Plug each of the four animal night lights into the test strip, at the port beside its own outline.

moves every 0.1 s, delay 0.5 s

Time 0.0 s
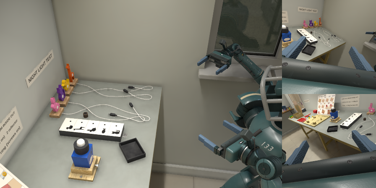C536 R583676553424517437437502577110e679713563 L559661422443511582582498557110e600711328

hold
R500498500 L500498500
R500492500e500492500 L500492500e500492500
R500484500e500484500 L500484500e500484500
R500478500e500478501 L500477500e500479500
R500475500e499477501 L500475500e498476501
R500476500e499477501 L500476500e499477501
R500478500e500478500 L500478500e500478500
R500479500e500479500 L500479500e500479500
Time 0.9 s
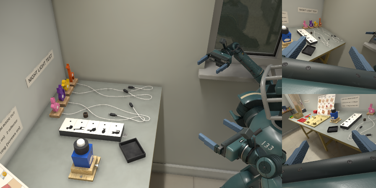C536 R583672553424517437437502577110e679710564 L559657422443511582582498557110e600708328

R500478500e500479500 L500479500e500478500
R500479500e500479500 L500479500e500479500
R500480500e500480500 L500480500e500480500
R500484500e501483499 L500484500e502483499
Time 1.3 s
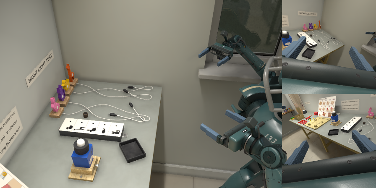C536 R583663553424517437437503577110e679702564 L559648422443511582582498557110e599700329

R500491500e502488498 L500492500e504490498
L500498500
hold
hold
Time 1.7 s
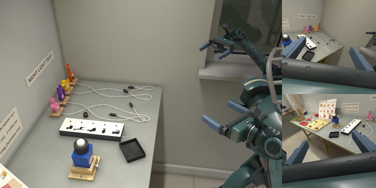C536 R583654553424517437437502577110e679693564 L559639422443511582582498557110e599690329

hold
hold
B503501500
B512504498
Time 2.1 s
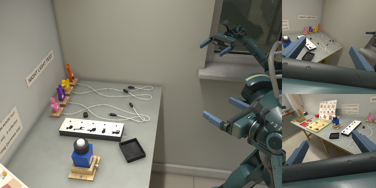C536 R583651553424517437437502577110e679688563 L559636422443511582582498557110e600686328

B524509497
B536513495
B546516494
B553518493
B558520492
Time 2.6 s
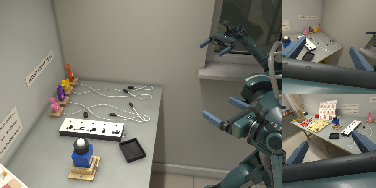C536 R582650552424517437437502577110e677688562 L558635422443511582582498557110e598686327

B560521492
B559521492
B556519492
B551517493
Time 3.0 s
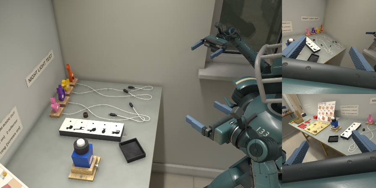C536 R566650544423517439438502578110e662688553 L539635414445511583583498556110e578686319

B544515494
B534512495
B523508497
B511504499
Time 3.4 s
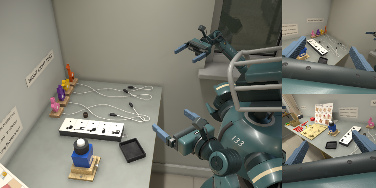C536 R543650534421517441440502580110e640688541 L514636404447511584584497554110e550686309

hold
hold
R501500500
hold
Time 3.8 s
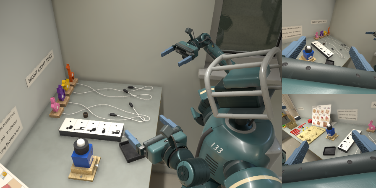C536 R529650528421517442441502581110e626687533 L498636399448511585585497552110e533686303

hold
hold
R495506501501501499460e496505503
R487513502501503497460e492510506
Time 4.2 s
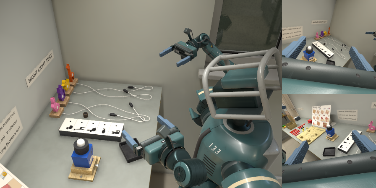C536 R530650528421517442441502581110e626687533 L498635399448511585585498552110e533686303

R478521504502505495460e486512510
R471528505503507493460e490505508
R466533505503508492460
R464537505503508492460
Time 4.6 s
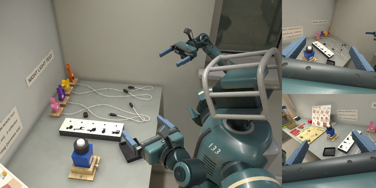C536 R529651528420517442441502581110e626688533 L498636399448511585585498552110e533686303

R463538506503507492465
R463538506503507492500
R463538506503508493500
R464538506503508493500
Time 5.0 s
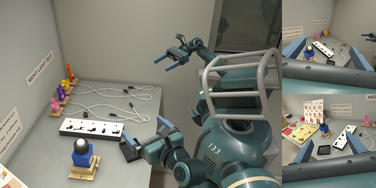C536 R517663530417527451450505586073e621690537 L498636399448511585585498552110e533685303

R464539506503508492500
R465539507503508492500
R465539506503508492500
R466540506504508492500
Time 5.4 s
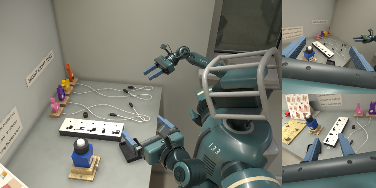C536 R503677532417538459459506591042e618685540 L498636399448511585585498552110e533686303

R466541507504509492500
R467541507503509492500
R470540506503508493500
R473539505503508493500
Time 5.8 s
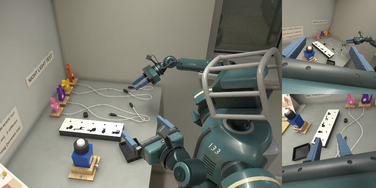C536 R485696535418550472471506596038e605673548 L498636399448511585585498552110e533686303

R480534505503508492500
R486528505503508492500
R492520504503507494500
R496514502502504497500
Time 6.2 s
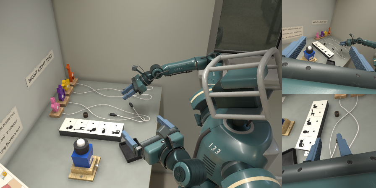C536 R471714537422561484483503598038e588667554 L498636399448511585585498552110e533686303

R499507501501502499500
R500502501500501499500
hold
R500500500
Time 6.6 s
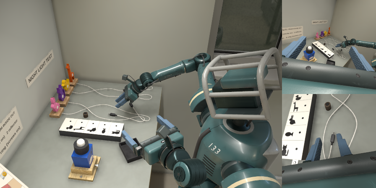C536 R464727539428569495494501600038e576670555 L498636399448511585585498552110e533686303

R500501500500500500488
R497504499500502500500
R494507498500505500500
R492513498500509500500
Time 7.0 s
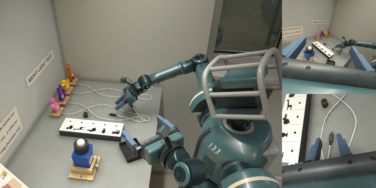C536 R464729539429570497496500600038e574671556 L498636399448511585585498552110e533686303

R491518499500513500500
R492521501500514500500
R493521502500514500500
R496520502500511500500
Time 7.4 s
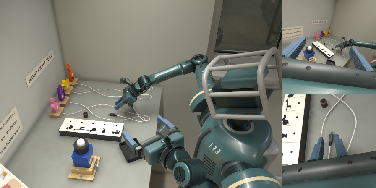C536 R463730539429570499499500600026e573672556 L498636399448511585585498552110e533686303

R498516501500507500500
R499512501500504500500
R499508500
hold
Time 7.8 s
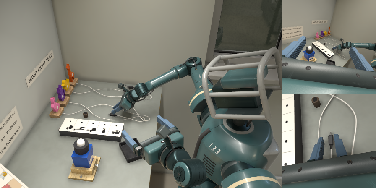C536 R460738539430570511516500599026e567675556 L498636399448511585585498552110e533686303

R500503500
hold
R500503500500500500474
hold
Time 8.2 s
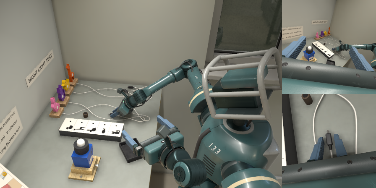C536 R459744539431570518526500597026e562679555 L498635399448511585585498552110e533685303

hold
hold
hold
hold
hold
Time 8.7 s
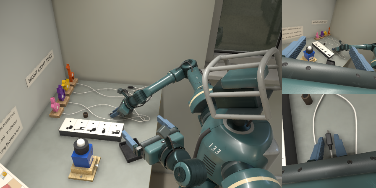C536 R459744539431570519526500597017e562679555 L498636399448511585585498552110e533686303

hold
R500501500498500498500
R500499500497502497500
R501495500495504497500
R501491500493505497500
R502488500491507495500
R502487499490509494500
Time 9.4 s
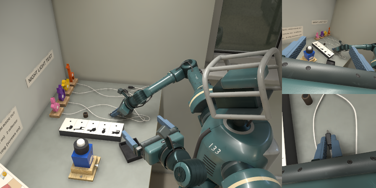C536 R459744539431570519526500597013e562679555 L498636399448511585585498552110e533686303

R502487497488510493500
R502487496487510493500
R503488496487511493500
R504488496487511493500
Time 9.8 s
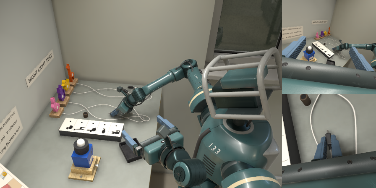C536 R459741539436575516532507594013e562678555 L498636399448511585585498552110e533686303

R504488495487511493500
R503488495487511493500
R503489494487511493500
R504489493487511493500
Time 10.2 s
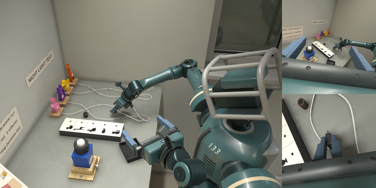C536 R460736538446583511547519586013e560678555 L498636399448511585585498552110e533686303

R505489492487511493500
R505489491487511492500
R504490489487510492500
R504491488487510493500
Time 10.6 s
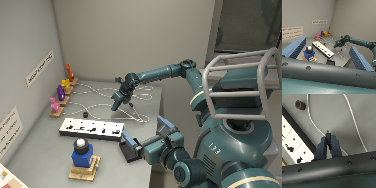C536 R462730536456590502563529572013e558679555 L498636399448511585585498552110e533686303

R505492488487511493500
R505493487487511493500
R504495485486511493500
R503496484486511493500
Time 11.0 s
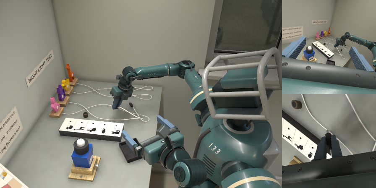C536 R464725532466594490577534554013e555679554 L498636399448511585585498552110e533686303

R503497484487511493500
R503498484487511493500
R502500485487511492500
R501502485487511492500
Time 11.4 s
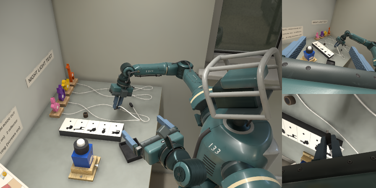C536 R466722526473593477588534533013e554680554 L498636399448511585585498552110e533686303

R501504484487511493500
R500504485486511493500
R500505487486511493500
R499506488487511493500
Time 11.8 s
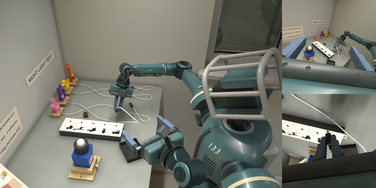C536 R467721519478590462595528511013e553680554 L498636399448511585585498552110e533686303

R499505490487511493500
R500504492487510493500
R500503495490508495500
R499503497494505497500
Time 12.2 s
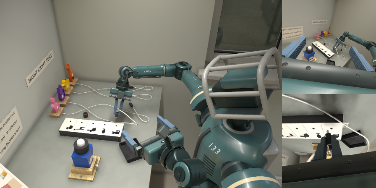C536 R467723513480583448598517490013e552681553 L498636399448511585585498552110e533686303

R499501499497503498500
hold
hold
R500503500
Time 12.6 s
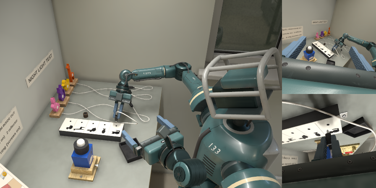C536 R467725509479574436596503473013e553682554 L498636399448511585585498552110e533686303

R500507499
R500510499
R500509499
R500507500
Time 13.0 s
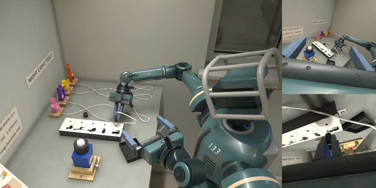C536 R467725508479572434595500469013e553682554 L498636399448511585585498552110e533686303

R500505500499500500500
hold
R500501500
hold
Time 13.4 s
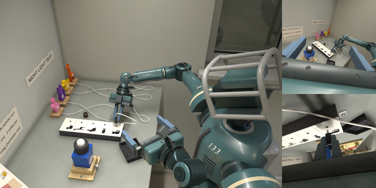C536 R467728508479572434595500469013e553683554 L498636399448511585585498552110e533686303

hold
R501504499501500499500
R501507498502499499500
R502509498502499498500
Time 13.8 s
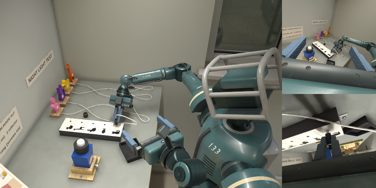C536 R467730508478571433595500469013e553683553 L498636399448511585585498552110e533686303

R502510498
R502510499
hold
hold
R502509499
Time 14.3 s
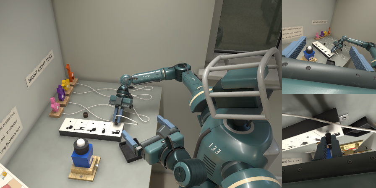C536 R467730508479572434595500469013e553683553 L498635399448511585585498552110e533686303

R502510499
R502515499
R503521498502499497500e496499500
R504525498503499496500e495502498
R505528497504499495500e495503499
R505527497e494505498
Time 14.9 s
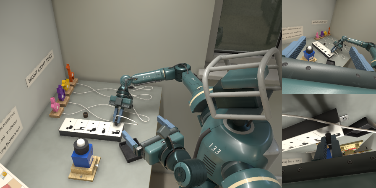C536 R467731508479572434595500469013e552683553 L498636399448511585585498552110e533686303

hold
hold
hold
R503516498502499496500
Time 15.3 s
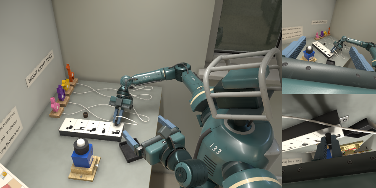C536 R467732508478572434595500469013e552682553 L498635399448511585585498552110e533686303

R502508499501499498500
R500503500500499499500
R500498500499499500500
R499497500500500501500
hold
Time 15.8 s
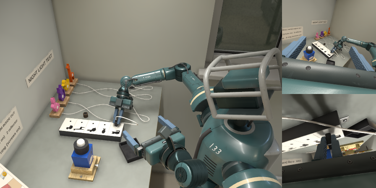C536 R467732508478572434595500469013e552683553 L498636399448511585585498552110e533686303

hold
R500498500500500500514
R500500500
hold
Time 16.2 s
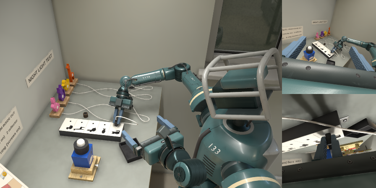C536 R467732508479571433595500469013e552683553 L498636399448511585585497552110e533686303

R501502501
R501499503503499500500
R502496506507497500500
R503491510512496501500
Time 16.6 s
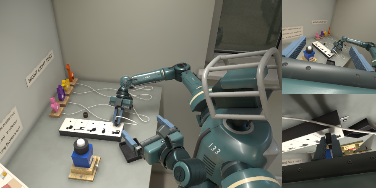C536 R466732508479572434595500469023e552682553 L498635399448511585585498552110e533685303

R505488514515494501500
R506487517517493501500
R507487519518493501500
R508487521518494501500
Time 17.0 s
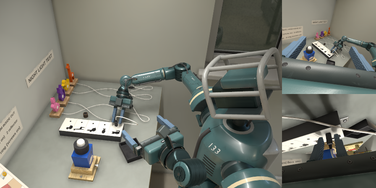C536 R467731509480575437596502471027e552682553 L498635399448511585585498552110e533685303

R508487522517494501500
R509490523517493501500
R510492524518493501500
R511493524518493501500
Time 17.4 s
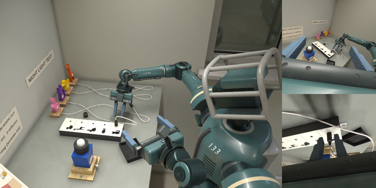C536 R470726516484588455598509482027e553680554 L498636399448511585585498552110e533686303

R511495524518493501512
R511498525517493501500
R511500525517493501500
R512503525518494501500
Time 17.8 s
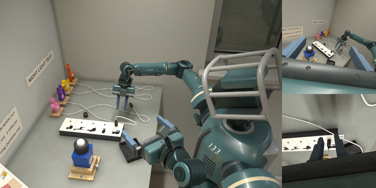C536 R473721526485596478599514495027e554679554 L498636399448511585585498552110e533686303

R512506524518494501500
R512509523517493501500
R511511521517493501500
R509512520517493501500
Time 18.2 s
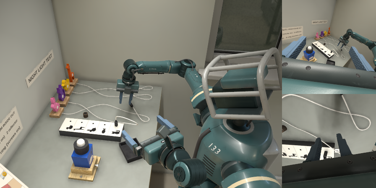C536 R478719537484599502598515509039e559677555 L498636399448511585585498552110e533686303

R509514519518493501500
R508516516518494501500
R506516513517494501500
R503513510517493501500
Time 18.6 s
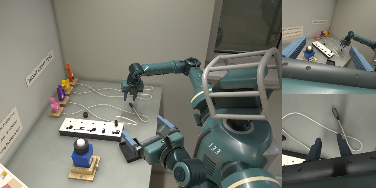C536 R483723547481595526596513523039e565676556 L498636399448511585585498552110e533686303

R501511507517493502500
R500508503513495501500
R500506501509497501500
R500503501
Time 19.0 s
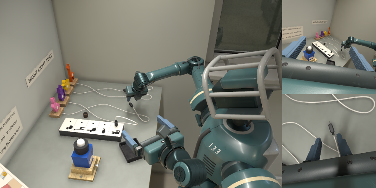C536 R487729554476584548593506535039e569674556 L498636399448511585585498552110e533686303

hold
hold
hold
R496505506500500500488
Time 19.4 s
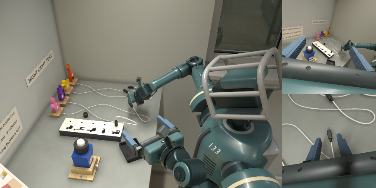C536 R487733556470573562590500543039e568675556 L498636399448511585585498552110e533686303

R493511512
R493519513
R495523510
R497520506
R499514502
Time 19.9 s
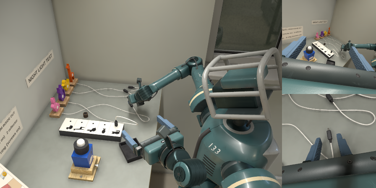C536 R487733556470572562590500543039e568675556 L498636399448511585585498552110e533686303

R500507500
R500502500
hold
R500502500499500499473
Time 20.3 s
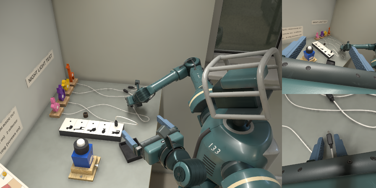C536 R484740561470572562590500543027e566676556 L498636399448511585585498552110e533686303

hold
R500502500500500500500
hold
hold
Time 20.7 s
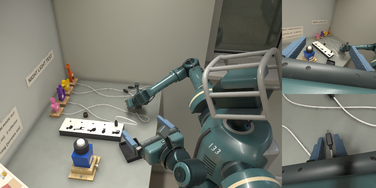C536 R484744562470572563590500543027e565677556 L498636399448511585585498552110e533686303

hold
R500498500498500500500
R499493500496501499500
R497484498494503499500
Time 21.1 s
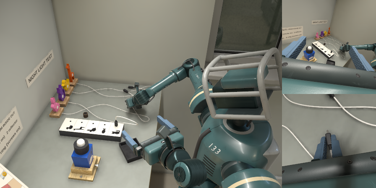C536 R484744561470572563590500543013e564677556 L498636399448511585585498552110e533686303

R494479496491504499500
R489477494488504500500
R485478493486505499500
R481481490485506499500
R479483488483506499500
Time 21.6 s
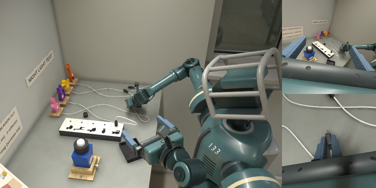C536 R484742561472575560591501542013e565677556 L498636399448511585585498552110e533686303

R478486487483506499500
R477488486483507499500
R476490485483507499500e473504494
R475491484483506499500e472501493
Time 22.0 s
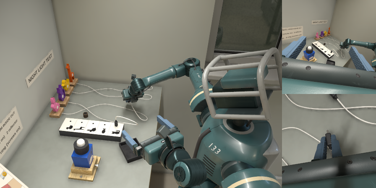C536 R478732559476585547594507535013e561678555 L498635399448511585585498552110e533686303

R475492482483506500500
R475493481483507499500
R475495481482507499500
R475496479482506499500
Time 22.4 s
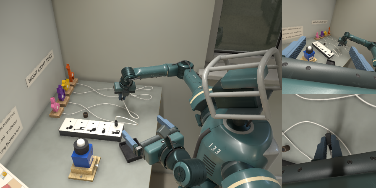C536 R468726552482595525597513523013e551680553 L498636399448511585585498552110e533685303

R477497478483506499500
R477497477483507500500
R478499476483507500500
R479500475483506499500
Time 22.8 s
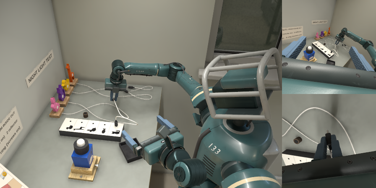C536 R458723544485599501598515509013e539682549 L498636399448511585585498552110e533686303

R481501473482506499500
R482502472482507499500
R486504472483507499500
R489505473483506499500
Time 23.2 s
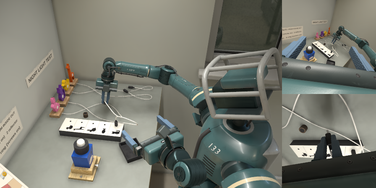C536 R447722535485596477599515495013e529683543 L498636399448511585585498552110e533686303

R492506477482506499500
R495505482483506499500
R497504487487505499500
R499503492491504500500
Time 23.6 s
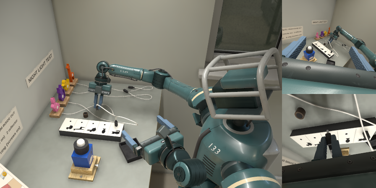C536 R439722523483587454598510482013e522686537 L498636399448511585585498552110e533686303

R499502496495502500500
hold
hold
hold
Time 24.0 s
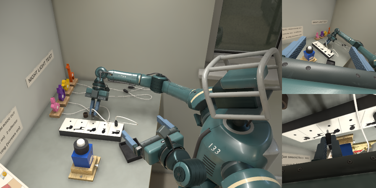C536 R436725514479574435596502472013e522691536 L498636399448511585585498552110e533686303

hold
hold
R501504499
R502507499
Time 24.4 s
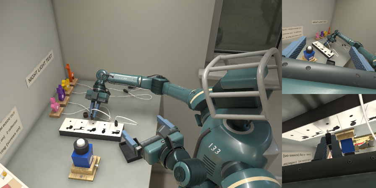C536 R436725512478569431595500469013e522692536 L498636399448511585585498552110e533686303

R501509499
R500509499
R500508499
R501506500
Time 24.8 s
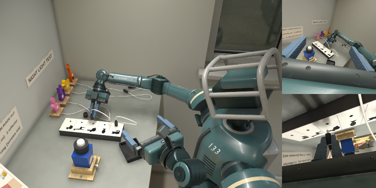C536 R436726512478569432595500469013e522692536 L498636399448511585585498552110e533686303

hold
R500502500
hold
hold
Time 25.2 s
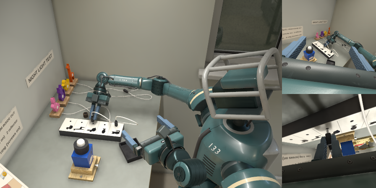C536 R436730511478569432595500470013e523694536 L498636399448511585585498552110e533686303

R500506500501500499500
R501511500502500498500
R502516499503500497500
R502521498503500497500
R503525498503499496500
R503528498503499495500
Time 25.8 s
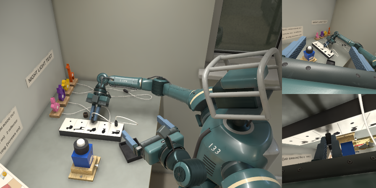C536 R436730511478569431595500469013e523694536 L498636399448511585585498552110e533686303

R503526498
hold
hold
R502517499503499497500
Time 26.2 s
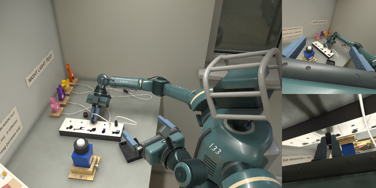C536 R436732512477570432595501469013e523695536 L498635399448511585585498552110e533686303

R501509499502499498500
R500503499501499499500
R500498500500499500500
R500497500
hold
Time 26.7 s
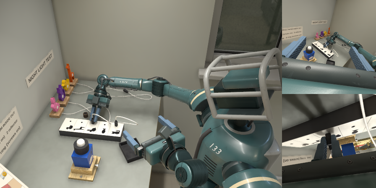C536 R436732512477569432595500468013e523695536 L499635399448511585585498552110e533686303

hold
R500498500500500501514
R500500500
hold
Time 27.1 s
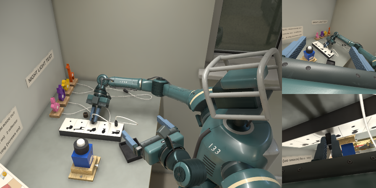C536 R436732512478570432595500469013e523695536 L498636399448511585585498552110e533686303

R500502500501500499500
R501498503503499500500
R503493508506497501500
R507487516511494503500
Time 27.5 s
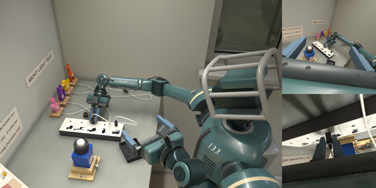C536 R436732512477569432595501469026e523695536 L498635399448511585585498552110e533685303

R509484521514491504500
R512483527516490505500
R514485530516490504500
R516487533516491504500
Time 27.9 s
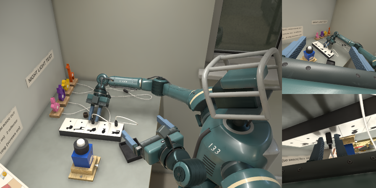C536 R437731513478573435596503471027e523693537 L498635399448511585585498552110e533686303

R517490533517491504500
R517493534517491505500
R517494534516490505500
R518496534516490504500
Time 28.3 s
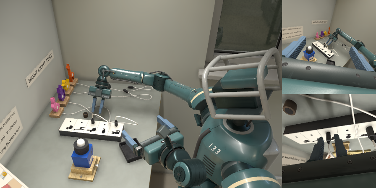C536 R442724524481584450598514487027e526687540 L498636399448511585585498552110e533686303

R519498534516491504512
R519500534516491505500
R519501534516491504500
R518502534516491504500
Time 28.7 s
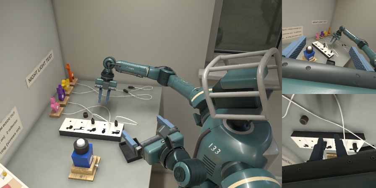C536 R449720539481593469597522505027e533683545 L498636399448511585585498552110e533686303

R518502534517491505500
R519504534517491505500
R519505533516491504500
R518507533516490504500
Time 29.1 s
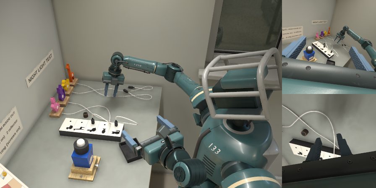C536 R457720554477597490594525525039e543681550 L498636399448511585585498552110e533686303

R517507532516490504500
R518509531516491505500
R517511531516491505500
R516512529516491504500
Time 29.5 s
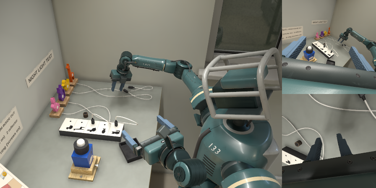C536 R466721569471595510587522543039e556679554 L498636399448511585585498552110e533686303

R514513526516491504500
R511514521516491505500
R507513515516491505500
R504511508512493504500
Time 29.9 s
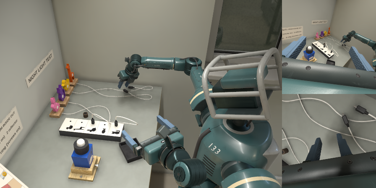C536 R473725583461588528578515560039e569674556 L498636399448511585585498552110e533686303

R501508504508495502500
R500504502504498501500
hold
hold
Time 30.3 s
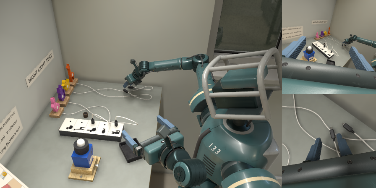C536 R478731592451576542568504573039e576670555 L498636399448511585585498552110e533686303

R500500500500500500500
R499501500500500500488
R496505502500501500500
R492510505
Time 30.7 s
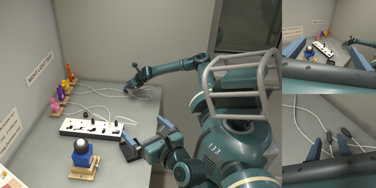C536 R478733593447572545565500576039e577669555 L498636399448511585585498552110e533686303

R491516506500502500500
R492520505499502500500
R496518503
R499512501
R500506500
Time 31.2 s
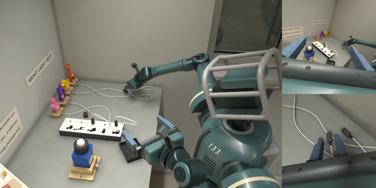C536 R477734594448572546566500575027e576670555 L498636399448511585585498552110e533686303

hold
hold
R500500500500500500473
hold
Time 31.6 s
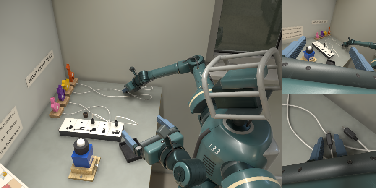C536 R475742596449573546567500574027e571673556 L498636399448511585585498552110e533686303

hold
hold
hold
hold
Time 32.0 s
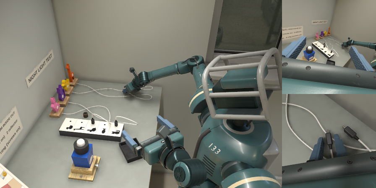C536 R474743596449572546567500574020e571674556 L498636399448511585585498552110e533686303

R499495500499501500500
R499490499497502499500
R496483496495504499500
R492478492492505499500
R488477486489506498500
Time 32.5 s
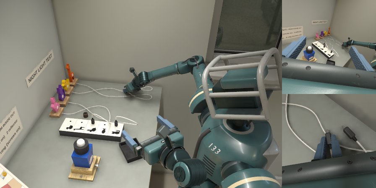C536 R474743596449572546567500574013e571674556 L498636399448511585585498552110e533686303

R484480481487507498500
R481483478486509498500
R479486477485510497500
R479488476485510497500
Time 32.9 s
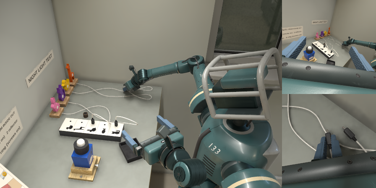C536 R474739595451575545569503572013e571673556 L498636399448511585585498552110e533686303

R479490475484509497500
R479492474484509498500
R478493474485510498500e469504492
R478494473485510498500e468502490
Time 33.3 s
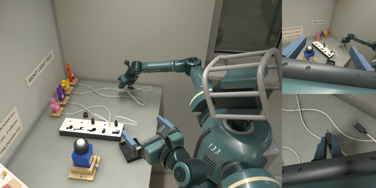C536 R466729586458585533578515560013e561678555 L498636399448511585585498552110e533686303

R478494473484510497500e468501488
R479497472484510497500e469501487
R478496472485510498500e471501486
R479497471485509498500e472502485
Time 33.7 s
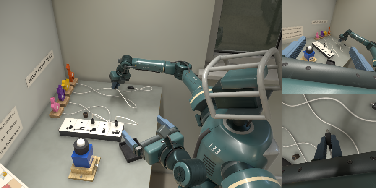C536 R457725575466592517587524544013e548681552 L498636399448511585585498552110e533686303

R479497471484509498500
R479498471484510498500
R479498470484510498500
R480499469484509498500
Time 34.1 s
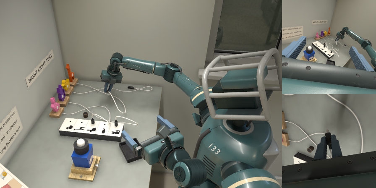C536 R447723563471596500593528524013e534682546 L498636399448511585585498552110e533686303

R481500469485509497500
R481500469485510497500
R482500469484510498500
R483501468484510498500
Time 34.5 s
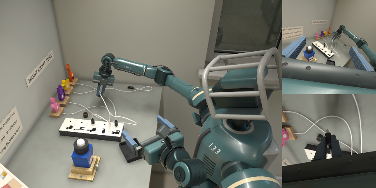C536 R438721550473594481596528503013e523682539 L498636399448511585585498552110e533686303

R484503468484510498500
R487504469484509498500
R489505471484509498500
R492506474484510497500
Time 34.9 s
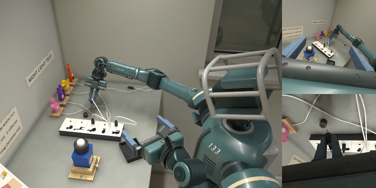C536 R431721538473590465596523485013e516682533 L498636399448511585585498552110e533686303

R495506479485509497500
R497504487488507498500
R498503492492505499500
hold
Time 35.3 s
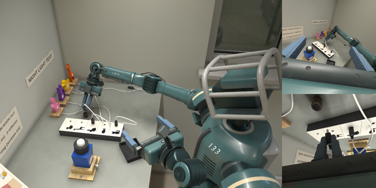C536 R424723522469579447593513465013e512686527 L498636399448511585585498552110e533686303

R500500499499501500500
R500500500
hold
R500501500
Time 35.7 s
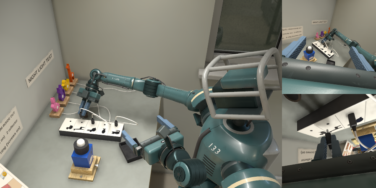C536 R421725514464568436588501452013e513691527 L498636399448511585585498552110e533686303

R500503499
R500507499
R500509499
R500510500
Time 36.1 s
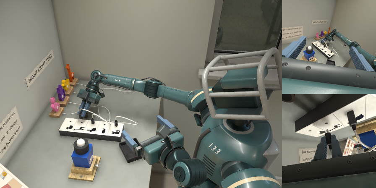C536 R421725514463567436587500450013e513692528 L498636399448511585585498552110e533686303

R500507500
R500505500
hold
R500502500500500500500
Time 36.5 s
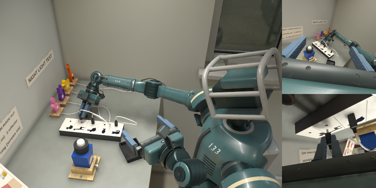C536 R421728514463567436587500451013e513693527 L498636399448511585585498552110e533686303

hold
hold
R501506501
R501511501501500498500
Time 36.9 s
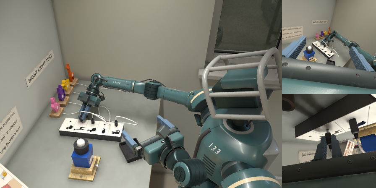C536 R421730513463567436587500451013e513694527 L498635399448511585585498552110e533686303

R502517501502500497500
R502523500503500496500
R502526499503500495500
R503530499
R503530499504499494500
R503528499
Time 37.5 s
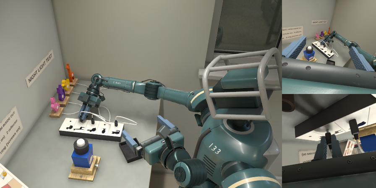C536 R421730514463567435587500451013e513694527 L498635399448511585585498552110e533686303

hold
hold
R502518499503499497500
R501509500501499498500
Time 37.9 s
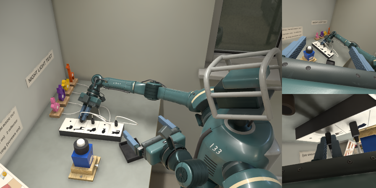C536 R421732514462566436587500450013e513694526 L499635398448511585585498552110e533686303

R500503500500499499500
R499499500500499501500
R499498500
R499498500500500501500
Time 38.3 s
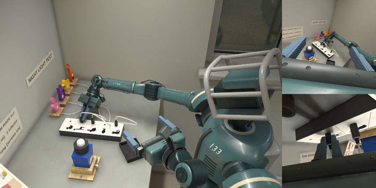C536 R421732514463567436587500450013e512694526 L499635398448511585585498552110e533686303

hold
hold
R500499500500500500514
R500500500
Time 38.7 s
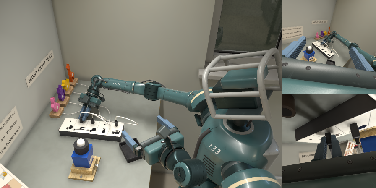C536 R421732514463567435587500451013e513694527 L498636399448511585585498552110e533686303

R500502500
R500502501501500500500
R502497504503499501500
R505492508506497501500
R511487515510494501500
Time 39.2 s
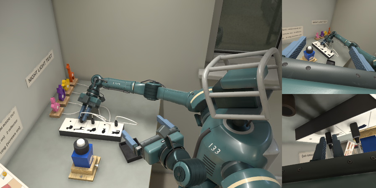C536 R421732514464567435587500451026e513694527 L498635399448511585585498552110e533685303

R515484521514491502500
R519484527516490502500
R522486530516490502500
R524488532516491502500
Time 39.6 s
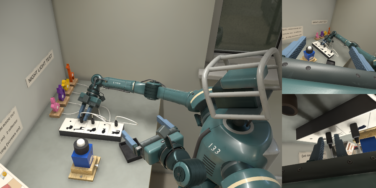C536 R422731516464569438588503453027e514693528 L498635399448511585585498552110e533686303

R524491533516491502500
R525493533516490502500
R525495532516490502500
R526497533516490501500
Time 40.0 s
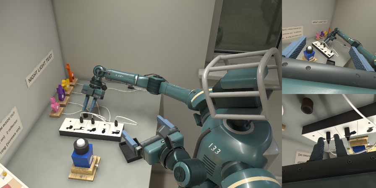C536 R430724526470581450593515468027e519688534 L498636399448511585585498552110e533686303

R526498533516491501512
R525499533516491502500
R525501533516490502500
R525502533516490502500
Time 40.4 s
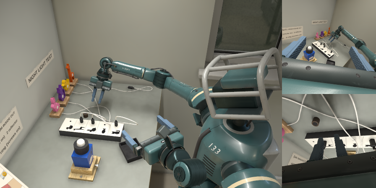C536 R441720541473590467596524486027e528684542 L498636399448511585585498552110e533686303

R525502533515491502500
R526503533516491502500
R525504533516490502500
R525505533516490502500
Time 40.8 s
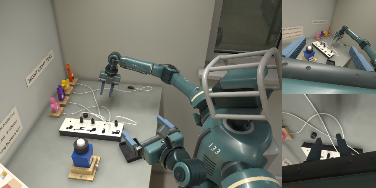C536 R452720555474595486596527507039e539682548 L498636399448511585585498552110e533686303

R525505533516491502500
R524506532516491502500
R524508532515490502500
R523509532515490502500
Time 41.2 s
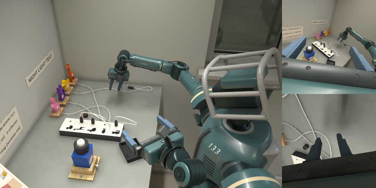C536 R462721568472596503593527524039e548681552 L498636399448511585585498552110e533686303

R523510532516491502500
R521511530516491502500
R519512527516491502500
R514513523516490502500
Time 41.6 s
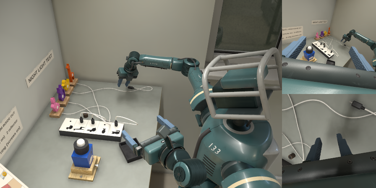C536 R473724584466591523586521546039e566675556 L498636399448511585585498552110e533686303

R510512518515491502500
R505509512512493502500
R502507507508495501500
R501504503
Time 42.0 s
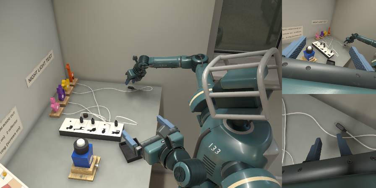C536 R483729597459583539578510561039e576670555 L498636399448511585585498552110e533686303

hold
R500500500
hold
R499501501500500501496
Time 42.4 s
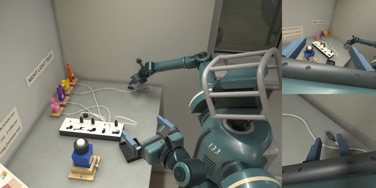C536 R486733603452574548571500571039e579667555 L498636399448511585585498552110e533686303

R494505503500499501500
R490511506
R489519507500498500500
R491523506
R495519503500499501500
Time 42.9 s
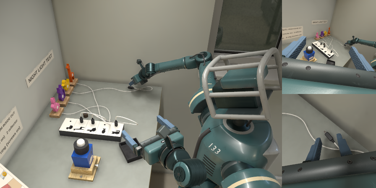C536 R486733604452573548570500571036e579667555 L498636399448511585585498552110e533686303

R498513501
R500507500
hold
R500502501500500499465
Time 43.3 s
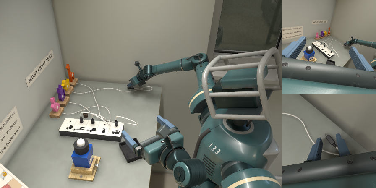C536 R481741606450573547569500573035e574671556 L498636399448511585585498552110e533686303

hold
hold
hold
hold
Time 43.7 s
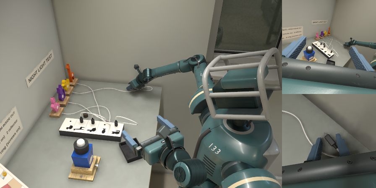C536 R481744606449572547568500573035e572672556 L498636399448511585585498552110e533686303

hold
R499502499
hold
hold
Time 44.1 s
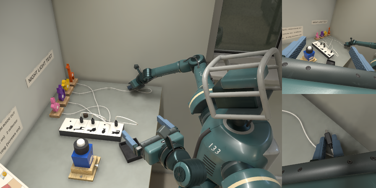C536 R481744607450573547568500573013e572672556 L498636399448511585585498552110e533686303

R499497497498501500500
R497491495496502500500
R493482492494504500500
R489477487493505500500
R483478482490507500500
R479480479488509501500
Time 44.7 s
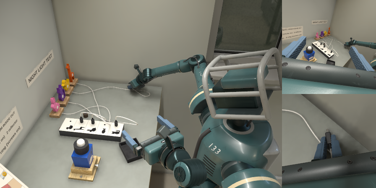C536 R481743606450573547569500573013e572672556 L498636399448511585585498552110e533686303

R476483477486511501500
R475486476486511500500
R474489475485511500500
R474490475485512501500
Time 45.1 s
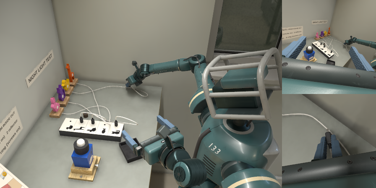C536 R476735601454578542574508567013e571673556 L498635399448511585585498552110e533686303

R474491475485512501500
R473492474485511500500
R472493473485511500500e467504491
R472494473485511501500e469503489
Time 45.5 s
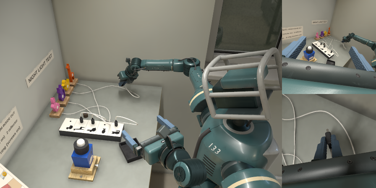C536 R465729590459586531584522550013e561678555 L498636399448511585585498552110e533686303

R473493474485512501500e469502488
R474496473485512500500e469503486
R473495472486511500500
R473496472485511501500
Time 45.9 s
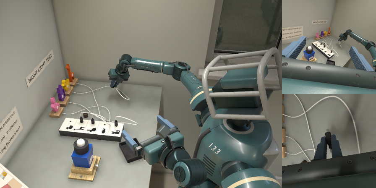C536 R454725579463591517591531529013e547682552 L498636399448511585585498552110e533686303

R473496472485511501500
R473497472485511501500
R473498470485512500500
R474498470485512500500
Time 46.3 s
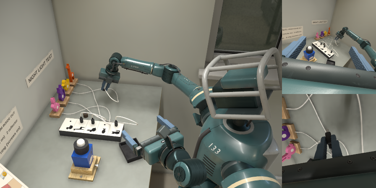C536 R442723567464593503593535505013e533683546 L498636399448511585585498552110e533686303

R474498470485511501500
R474499470485511501500
R475499469485512501500
R476500469485512501500
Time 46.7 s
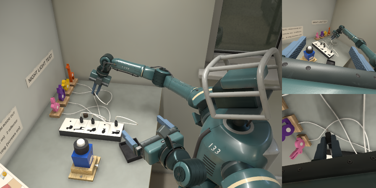C536 R430722554463592488592534480013e521682537 L498636399448511585585498552110e533686303

R477501469485511500500
R478502467485511500500
R481503467485511501500
R485505470485511501500
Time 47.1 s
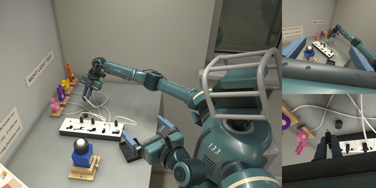C536 R419721541459587474586528457013e511681527 L498636399448511585585498552110e533686303

R489506475485512501500
R493506479485511500500
R496505485488508500500
R498504491492505500500
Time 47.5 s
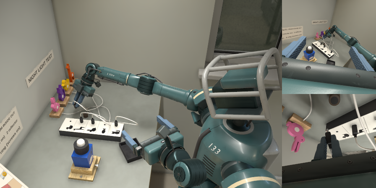C536 R410722526453580462577516438013e506682519 L498636399448511585585498552110e533686303

R499502495496503501500
hold
R500500500500500500500
hold
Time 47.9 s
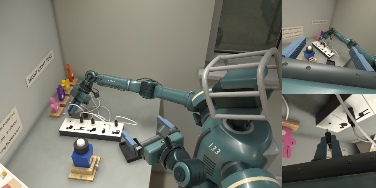C536 R406724517446571455566502425013e508689522 L498636399448511585585498552110e533686303

hold
R501504501
R501507501
R500509500
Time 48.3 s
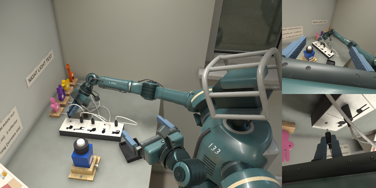C536 R406725516444569454564500423013e509691523 L498636399448511585585498552110e533686303

R500509500
R500507500
R500505500
hold
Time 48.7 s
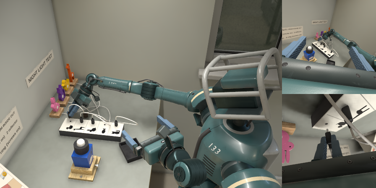C536 R406726516445569454564500423013e510692523 L498636399448511585585498552110e533686303

hold
R500502500
hold
hold
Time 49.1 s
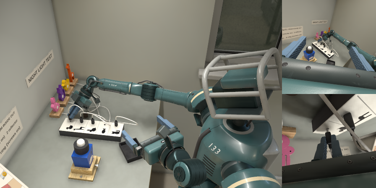C536 R406729516444569454564500423013e509693522 L498636399448511585585498552110e533686303

R501505500501500499500
R501508500501500498500
R502510500501500497500
R502511500
R502512500502499497500
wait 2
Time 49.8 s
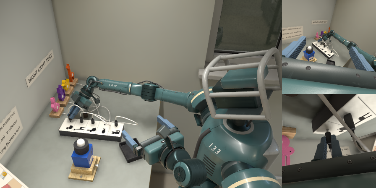C536 R406730516444569454564500423013e509693522 L498636399448511585585498552110e533686303

R502510501501500497500
hold
hold
R502511501501500498500
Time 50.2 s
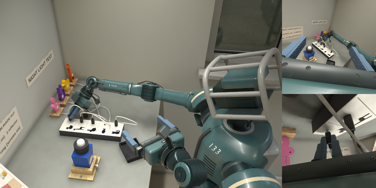C536 R406730516445569454564501423013e509693522 L498635399448511585585498552110e533686303

R502516501501500497500
R503522501501500495500
R504527501502500494500
R504530501503499493500
R504530501
R504530501
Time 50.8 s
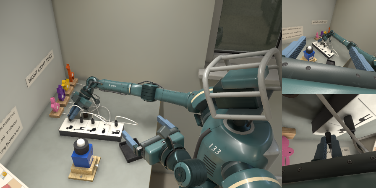C536 R406730516444569454564501423013e509693522 L498635399448511585585498552110e533686303

hold
hold
R504529501503500493500
R505530501
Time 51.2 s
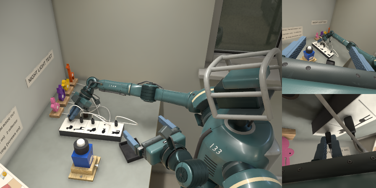C536 R406731516445569453564500423013e508692520 L499635398448511585585498552110e533686303

R505531501504500493500
R505531501
R505531501
hold
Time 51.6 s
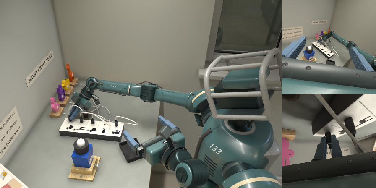C536 R406731516445569453564500423013e508692520 L499635398448511585585498552110e533686303

hold
R503521501502499495500
R502511501501499497500
R501504501501500498500
R500499500500500500500
R500497500
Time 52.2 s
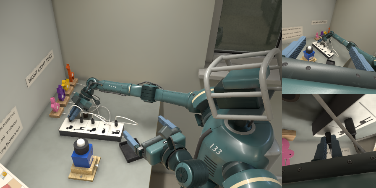C536 R406732516444569454564500423013e508693520 L499635398448511585585498552110e533686303

hold
hold
hold
R500499501500500500514
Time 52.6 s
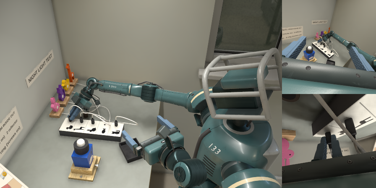C536 R406732516444569453564500423013e509694522 L498636399448511585585498552110e533686303

R500500501
hold
R502502500
R505497503
R509490507
R515480513
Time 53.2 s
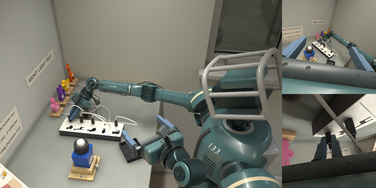C536 R406731516444569453564500423018e509693522 L498635399448511585585498552110e533685303

R520473516500500500523
R522469518
R521468517
R518471514500500499500
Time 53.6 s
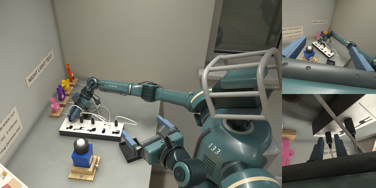C536 R407730517445569453564500423027e512694525 L498635399448511585585498552110e533686303

R514476511
R509483508
R506489505
R503495502
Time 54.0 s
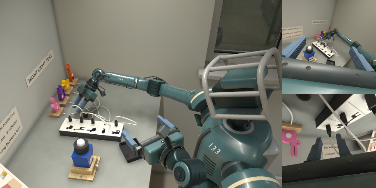C536 R416718524444569454564500423045e520691535 L498635399448511585585498552110e533686303

hold
R500500500
hold
hold
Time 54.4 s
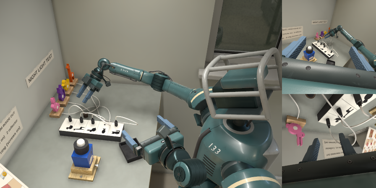C536 R421709528445569454564500423050e523688538 L498635399448511585585498552110e533686303

hold
hold
hold
hold
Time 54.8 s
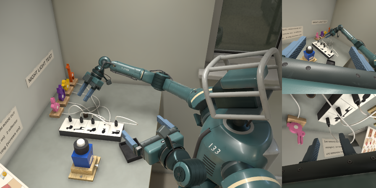C536 R422708529445569454564500423050e523687538 L498636399448511585585498552110e533686303

hold
hold
hold
hold
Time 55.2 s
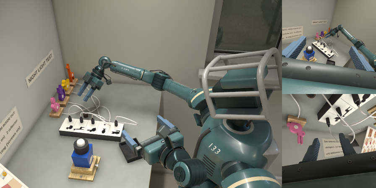C536 R422708529445569454564500423050e523687538 L498636399448511585585498552110e533686303

hold
hold
hold
hold
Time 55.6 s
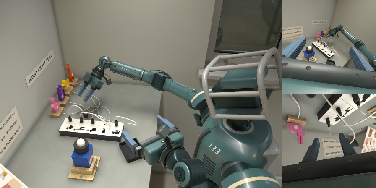C536 R422708529445569454564500423050e523687538 L498636399448511585585498552110e533686303

done
